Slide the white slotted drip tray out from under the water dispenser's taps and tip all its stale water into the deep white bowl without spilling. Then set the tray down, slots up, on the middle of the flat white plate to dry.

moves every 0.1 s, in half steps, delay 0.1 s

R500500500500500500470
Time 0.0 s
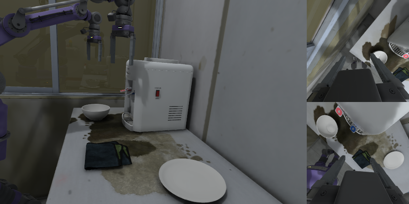C513 R465511443500600500590500457080e372446395 L403514544500600500590500457080e336480474

R495502502501502498500
R484506507503504497500
R471518514507510494500
R456532526511516489500
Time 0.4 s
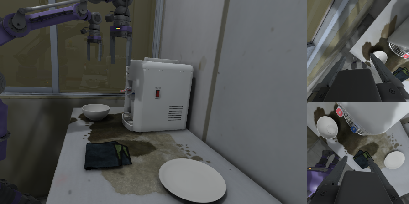C513 R461513444502600503588499453052e368446393 L403514544500600500590500457080e336480474

R449548536512520485500
R453564542515524484500
R463576546517526483500
R471582547518526481500
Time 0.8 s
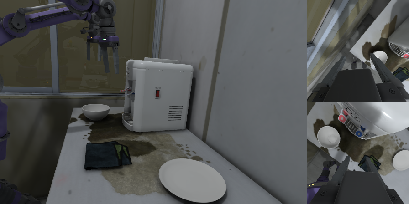C513 R452526453516598511579495438050e360446385 L403514544500600500590500457080e336480474

R481584548516524481500
R487586549515524482500
R496588548517526483500
R503588546517526483500
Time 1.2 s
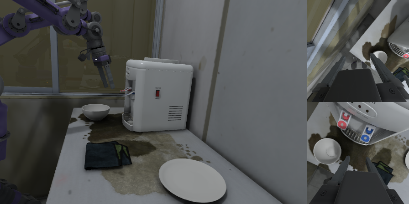C513 R449545463532593519565493424050e363446384 L403514544500600500590500457080e336480474

R510586547517526483500
R516586547517526483500
R526584544515526482500
R534582544515526482500
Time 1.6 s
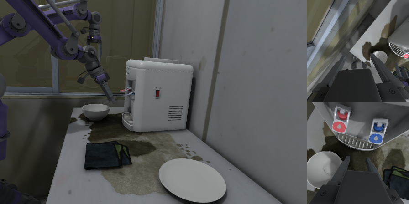C513 R452564473548585522548496412050e376447399 L403514544500600500590500457080e336480474

R542574540515522484500
R546562535511516489500
R542544525507512494500
R529528514503506497500
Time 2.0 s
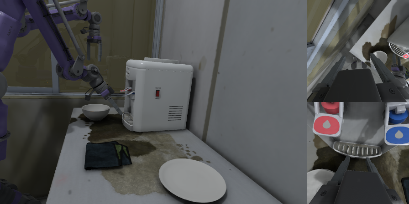C513 R462577481558578522536500407050e389454417 L403514544500600500590500457080e336480474

R515514506
R506504502
R502500501500500500500
hold
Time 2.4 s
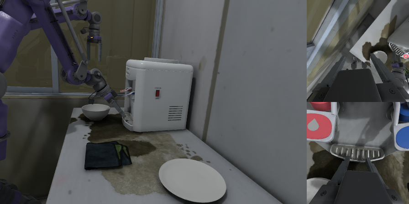C513 R464579481559578522535500406050e391456420 L403514544500600500590500457080e336480474

hold
R502502501
R506506502
R510512506
R516520508
R518522509
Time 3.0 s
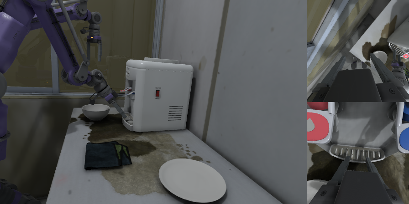C513 R465581482559578522535500406050e394458422 L403514544500600500590500457080e336480474

R519522507500502500500
R517520507
R515520506
R513518505
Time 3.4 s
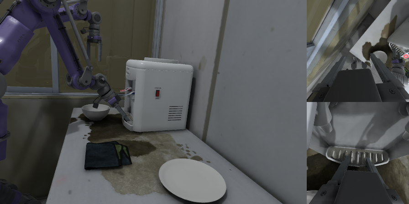C513 R469586484559578521534500406050e397462426 L403514544500600500590500457080e336480474

R511514504
R507508503
hold
hold
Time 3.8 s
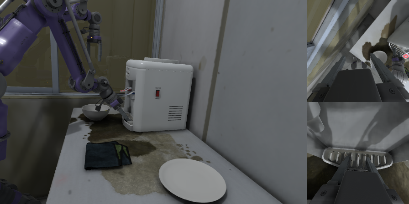C513 R471588485559578521534500406050e399463428 L403514544500600500590500457080e336480474

R500500500500500500496
hold
R500500500500500500496
hold
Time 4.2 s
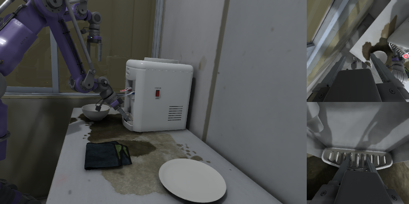C513 R471588485559578521534500406047e399463428 L403514544500600500590500457080e336480474

R500500500500500500496
R494500498
R485500494
R471500491
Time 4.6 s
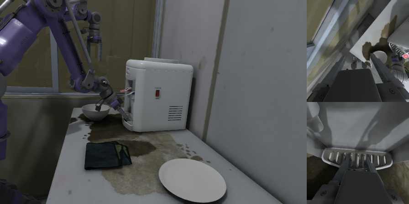C513 R470588484559578521534500406046e398463428 L403514544500600500590500457080e336480474

R460498487
R459490484
R463480485
R472468489
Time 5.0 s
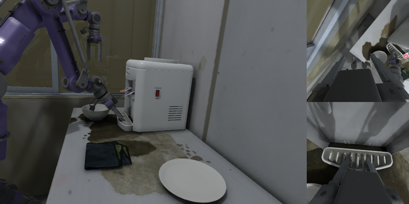C513 R463587482559578521534500406046e394460425 L403514544500600500590500457080e336480474

R485456494500500500505
R493450497
R491450496
R487450495
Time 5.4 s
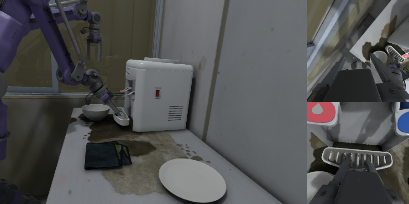C513 R459578480559578521534500406046e388454416 L403514544500600500590500457080e336480474

R483452493
R474462490501498498500
R464476482
R454488469500494500500
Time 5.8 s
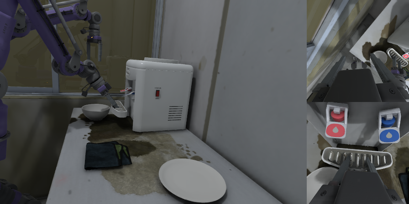C513 R454569478559578522535500406046e381449407 L403514544500600500590500457080e336480474

R445496453500488500500
R445498444500482500500
R448500445500480500500
R461500457500484500500
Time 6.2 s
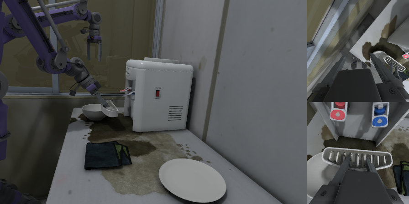C513 R443567468557578527544500410046e374446395 L403514544500600500590500457080e336480474

R477500472500488500500
R489500485
hold
hold
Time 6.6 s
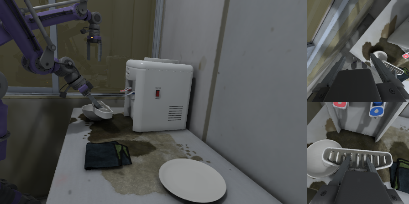C513 R438568463555578532550500414046e371446390 L403514544500600500590500457080e336480474

hold
hold
hold
hold
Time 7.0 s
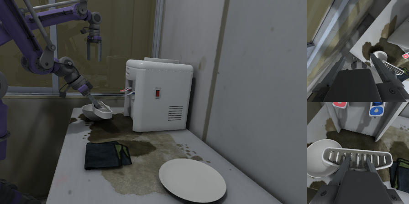C513 R438568463555578531550500413046e371446391 L403514544500600500590500457080e336480474

hold
hold
hold
hold
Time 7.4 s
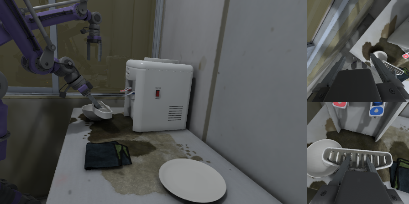C513 R438568463555578531550500413046e371446391 L403514544500600500590500457080e336480474

hold
hold
hold
hold
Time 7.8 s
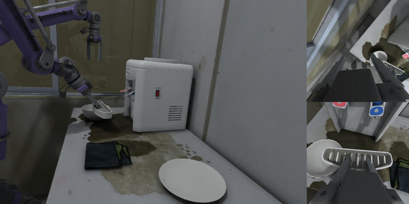C513 R438568463555578531550500413046e371446391 L403514544500600500590500457080e336480474

hold
hold
hold
hold
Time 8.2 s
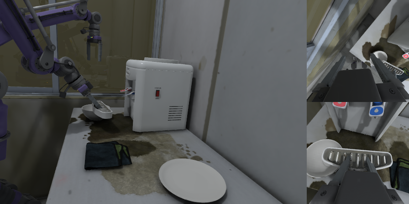C513 R438568463555578531550500413046e371446391 L403514544500600500590500457080e336480474

hold
hold
hold
hold
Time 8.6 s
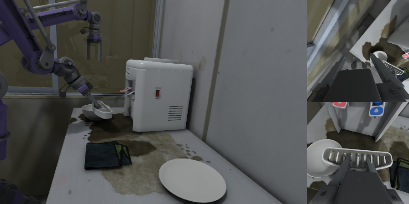C513 R438568463555578531550500413046e371446391 L403514544500600500590500457080e336480474

hold
hold
hold
hold
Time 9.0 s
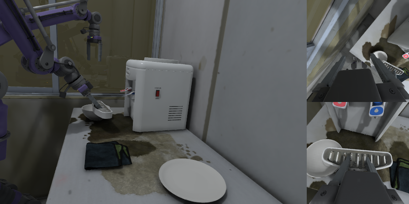C513 R438568463555578531550500413046e371446391 L403514544500600500590500457080e336480474

hold
hold
hold
hold
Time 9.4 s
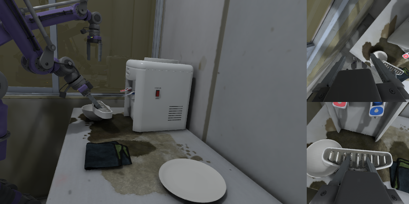C513 R438568463555578531550500413046e371446391 L403514544500600500590500457080e336480474

hold
hold
hold
hold
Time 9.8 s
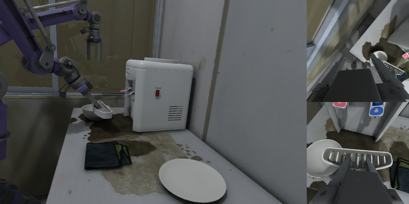C513 R438568463555578531550500413046e371446391 L403514544500600500590500457080e336480474

hold
hold
hold
hold
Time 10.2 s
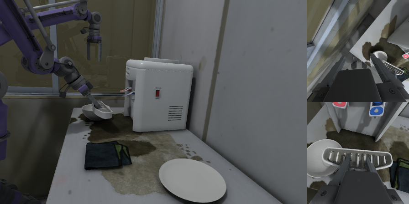C513 R438568463555578531550500413046e371446391 L403514544500600500590500457080e336480474

hold
hold
hold
R500498500498498499500
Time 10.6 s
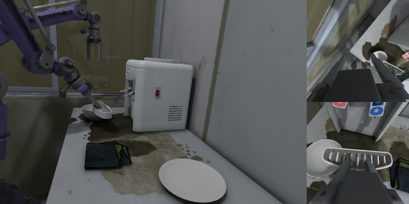C513 R438568463555578531550500413046e371446391 L403514544500600500590500457080e336480474

R500498500496498499500
R500496500494500498500
R501496503493500495500
R502496501491498494500
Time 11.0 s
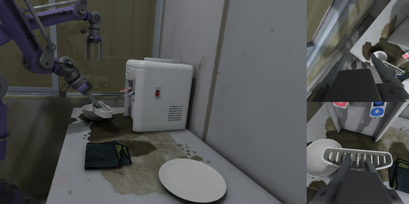C513 R439567463555578529551496414046e371446390 L403514544500600500590500457080e336480474

R501496503491498494500
R501494503491498494500
R502494501491500494500
R500494500493500495500
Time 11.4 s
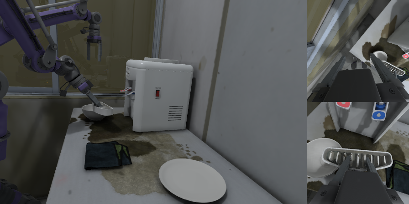C513 R439566463558577525552489415046e372446391 L403514544500600500590500457080e336480474

R499496502493498495500
R501496503491498494500
R502496501491498494500
R502494501491500494500
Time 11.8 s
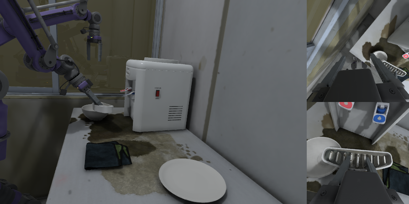C513 R439565464561576521552481416046e373446392 L403514544500600500590500457080e336480474

R501494503491500494500
R499496502491498494500
R499496502493498495500
R500494500493498495500
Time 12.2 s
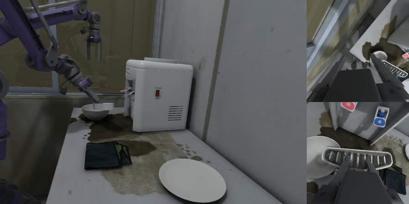C513 R439564464564575517552474418046e373446393 L403514544500600500590500457080e336480474

R502494501491500494500
R501494503491500494500
R499496504491498494500
R499496502491498494500
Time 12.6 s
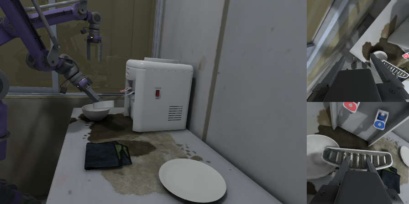C513 R439563464567573512551467420046e374446395 L403514544500600500590500457080e336480474

R499494502491498494500
R501494503493498495500
R501496503493500495500
R499496502491500494500
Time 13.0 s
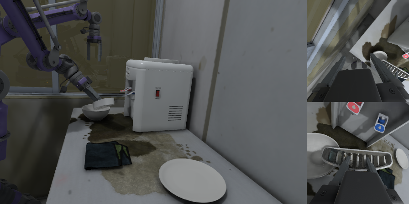C513 R439562465569571509551460423046e375447397 L403514544500600500590500457080e336480474

R499494504491498494500
R499494504491498494500
R499494502491500494500
R499496502491500494500
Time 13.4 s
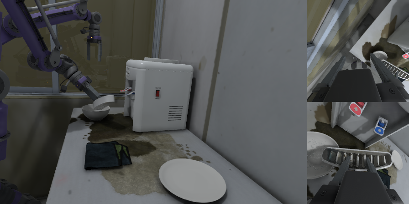C513 R439561465572569505549453427046e376447399 L403514544500600500590500457080e336480474

R500494504491498494500
R500494506493498495500
R498492506492498493500
R496492505490498492500
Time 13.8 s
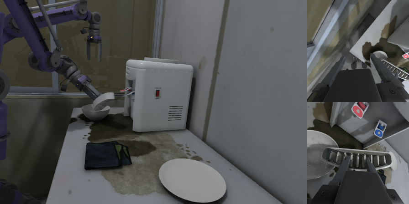C513 R439560466575566502548447430046e376447402 L403514544500600500590500457080e336480474

R498492506490498492500
R498492506490500494500
R497492507490500494500
R496492509488498491500
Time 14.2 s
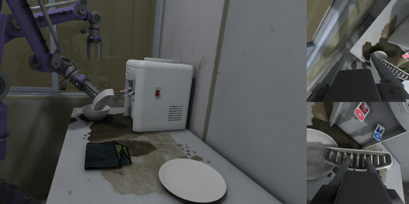C513 R438558468579562497546439435046e377448406 L403514544500600500590500457080e336480474

R497492507487498490500
R496490509487498490500
R496490511487498490500
R496490511487498490500
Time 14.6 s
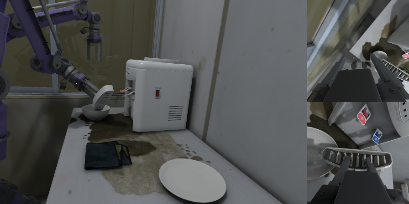C513 R438556470583556493542430442046e377450411 L403514544500600500590500457080e336480474

R494490510485498488500
R493488512484498487500
R492486514482496486500
R492484516480496486500
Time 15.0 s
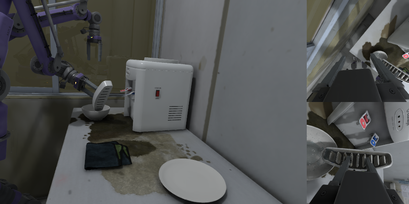C513 R436554472587547488536420452046e377452417 L403514544500600500590500457080e336480474

R489484517481498484500
R488486519479498483500
R488486521477496482500
R484484524476496480500
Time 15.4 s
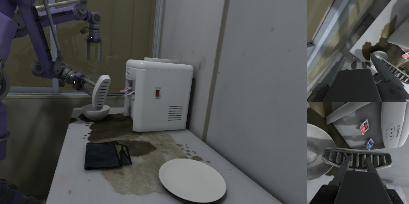C513 R434551476593534484527410466046e376456426 L403514544500600500590500457080e336480474

R482486525474496479500
R481488527475496477500
R481488527475496477500
R478490528473496476500
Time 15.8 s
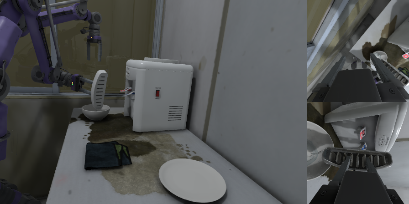C513 R430548482597515483513402484046e373463437 L403514544500600500590500457080e336480474

R479492526475496477500
R480496522478496480500
R485498516484498487500
R492498510490498492500
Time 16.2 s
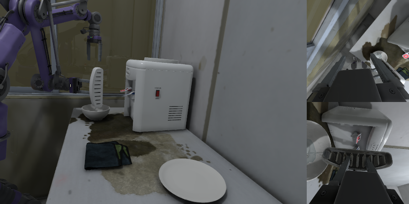C513 R426547487599497484498400503046e371471446 L403514544500600500590500457080e336480474

hold
hold
hold
hold
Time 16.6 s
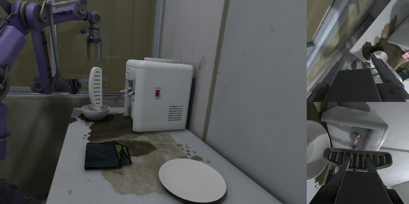C513 R425546487599495485496400505046e371472447 L403514544500600500590500457080e336480474

hold
hold
hold
hold
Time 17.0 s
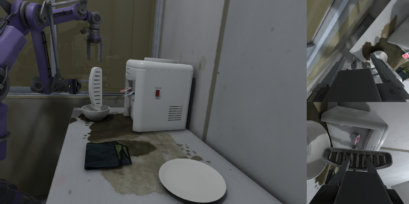C513 R425546487599495485496400505046e371472447 L403514544500600500590500457080e336480474

hold
hold
hold
hold
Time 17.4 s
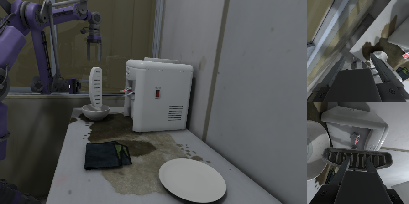C513 R425546487599495485496400505046e371472447 L403514544500600500590500457080e336480474

hold
hold
hold
hold
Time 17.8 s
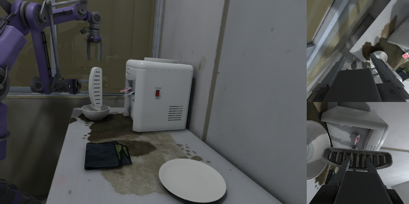C513 R425546487599495485496400505046e371472447 L403514544500600500590500457080e336480474

hold
hold
hold
hold
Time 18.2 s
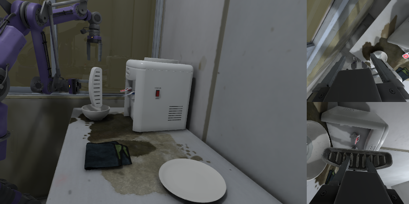C513 R425546487599495485496400505046e371472447 L403514544500600500590500457080e336480474

hold
hold
hold
hold
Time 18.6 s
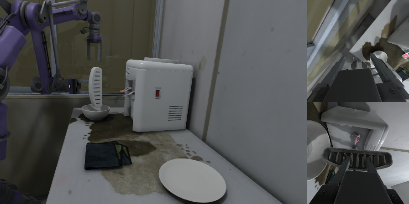C513 R425546487599495485496400505046e371472447 L403514544500600500590500457080e336480474

hold
hold
hold
hold
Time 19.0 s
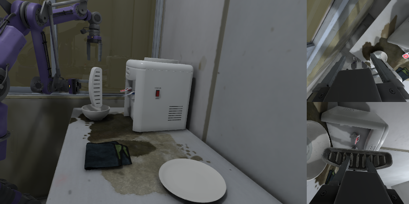C513 R425546487599495485496400505046e371472447 L403514544500600500590500457080e336480474

hold
hold
hold
hold
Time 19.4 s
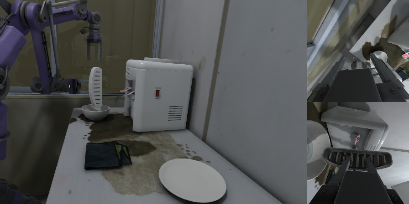C513 R425546487599495485496400505046e371472447 L403514544500600500590500457080e336480474

hold
hold
hold
hold
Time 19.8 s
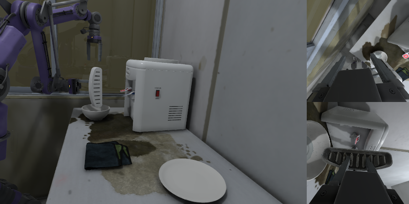C513 R425546487599495485496400505046e371472447 L403514544500600500590500457080e336480474

hold
R503500497504500501500
R505500493507502505500
R512500485513502511500
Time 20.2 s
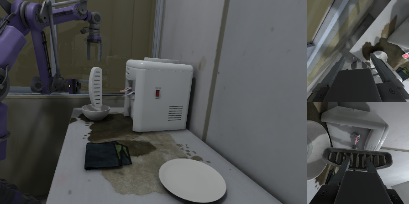C513 R426546487599496485497400503046e371471446 L403514544500600500590500457080e336480474

R517498479519502518500
R521498474525504523500
R523498468527506524500
R529498460529506520500
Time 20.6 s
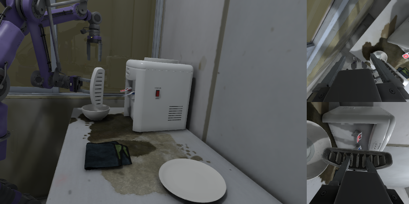C513 R429546482598512483510401488046e374462435 L403514544500600500590500457080e336480474

R534500447529508518500
R541502428529512514500
R550502412528516511500
R554504405529516509500
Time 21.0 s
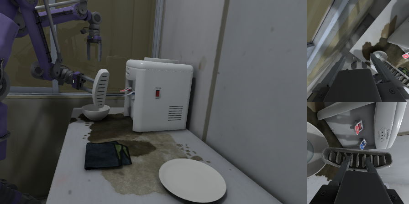C513 R437546469594528480520408466046e377453420 L403514544500600500590500457080e336480474

R554504405528516507500
R554504407528516507500
R555506408528518507500
R557508409528518507500
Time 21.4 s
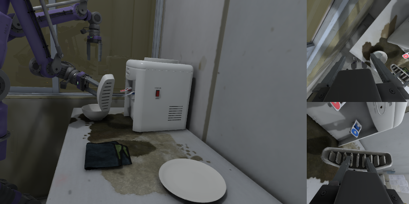C513 R449547449589538476520419445046e378448405 L403514544500600500590500457080e336480474

R558508411528518507500
R561510415528516507500
R564512418528516507500
R566512419529516507500
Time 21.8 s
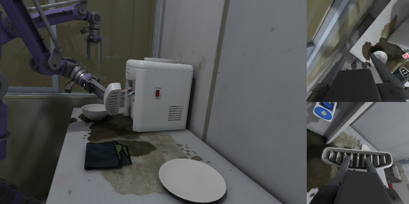C513 R463550430583548473515434427046e374446395 L403514544500600500590500457080e336480474

R569514422529518507500
R570518425527518508500
R573520428527516508500
R577522429528516507500
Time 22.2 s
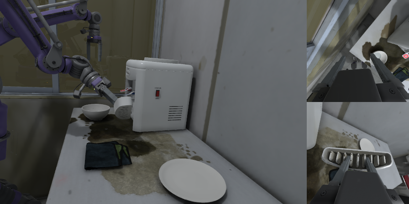C513 R477553413577559475508452413046e373446395 L403514544500600500590500457080e336480474

R578524432528518507500
R581528435527518508500
R582530440525516508500
R581534442526516506500
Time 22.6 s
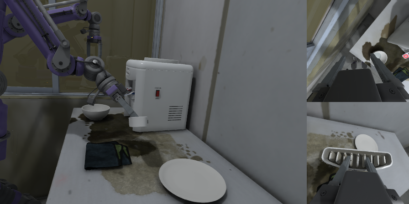C513 R494559398570568478498471404046e386448399 L403514544500600500590500457080e336480474

R581536442526516506500
R582538444525516508500
R581540448525514508500
R582542450521512506500
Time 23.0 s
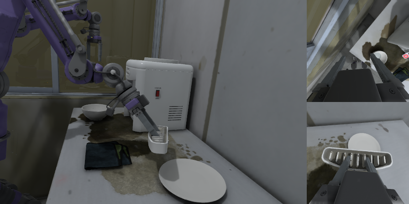C513 R512567386565575484488490401046e404454397 L403514544500600500590500457080e336480474

R582542450516510504500
R576542455510506502500
R565540459
R546528471
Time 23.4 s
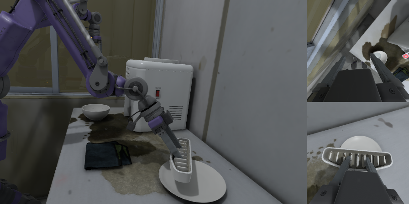C513 R529576376562578489482500402046e421463392 L403514544500600500590500457080e336480474

R528516483
R511506494
R503502499
hold
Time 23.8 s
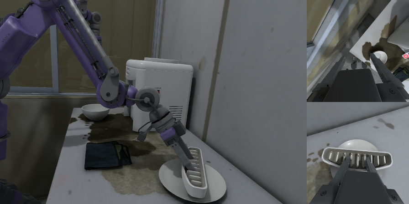C513 R534579372562578489482500402046e424466391 L403514544500600500590500457080e336480474

hold
hold
R498504499
R498508499
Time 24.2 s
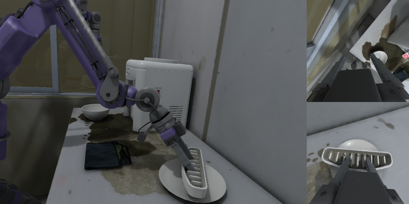C513 R534579372562578489482500402046e425466391 L403514544500600500590500457080e336480474

R500512500
R499512502
R499512502
R498510499
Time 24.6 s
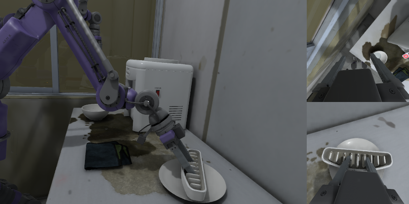C513 R534582372562578489482500402046e426467391 L403514544500600500590500457080e336480474

R500510500
R500510500
R500500500
hold
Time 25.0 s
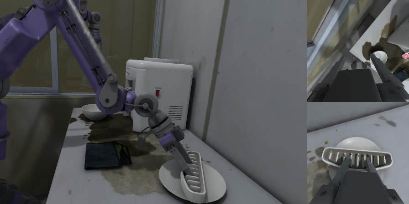C513 R534583372562577489482500402046e427468391 L403514544500600500590500457080e336480474

hold
hold
hold
hold
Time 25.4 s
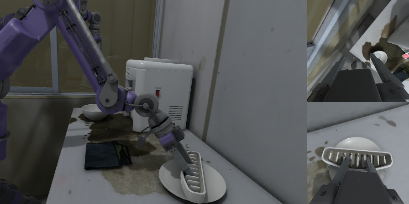C513 R534583372562578489482500402046e427468391 L403514544500600500590500457080e336480474

R500500500500500500510
R500500500500502500505
hold
hold
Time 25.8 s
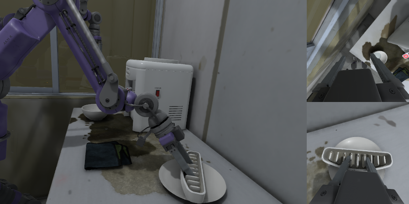C513 R534583372562578488481500402051e427468391 L403514544500600500590500457080e336480474

hold
R493492502
R486482503
R477472504
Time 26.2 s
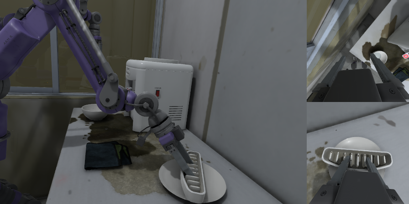C513 R533582372562578488481500402051e425466391 L403514544500600500590500457080e336480474

R472462506
R470448505
R468436505
R468428505
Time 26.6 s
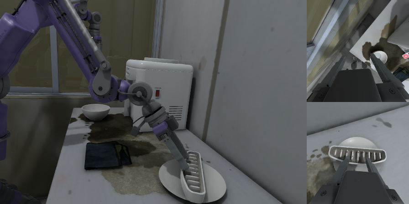C513 R527573373562578488481500402051e414459393 L403514544500600500590500457080e336480474

R470428505
R477444504
R486466503
R493484502
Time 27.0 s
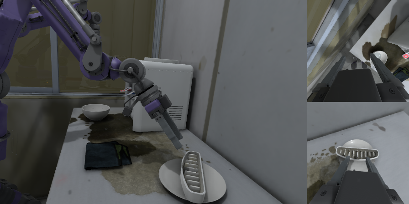C513 R521559375562578488481500402051e402453394 L403514544500600500590500457080e336480474

hold
hold
hold
hold
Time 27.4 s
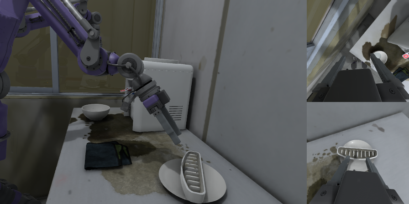C513 R521558375562578488481500402051e402452394 L403514544500600500590500457080e336480474

hold
hold
hold
hold
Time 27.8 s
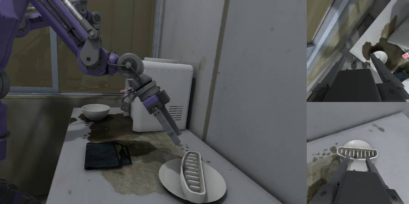C513 R521558375562578488481500402051e402452394 L403514544500600500590500457080e336480474

hold
hold
hold
hold
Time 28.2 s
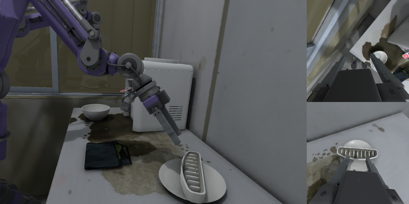C513 R521558375562578488481500402051e402452394 L403514544500600500590500457080e336480474

hold
hold
hold
hold
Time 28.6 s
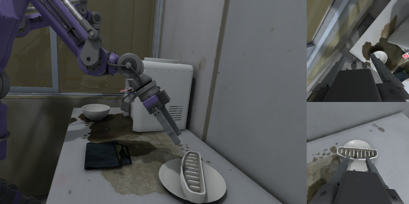C513 R521558375562578488481500402051e402452394 L403514544500600500590500457080e336480474

done
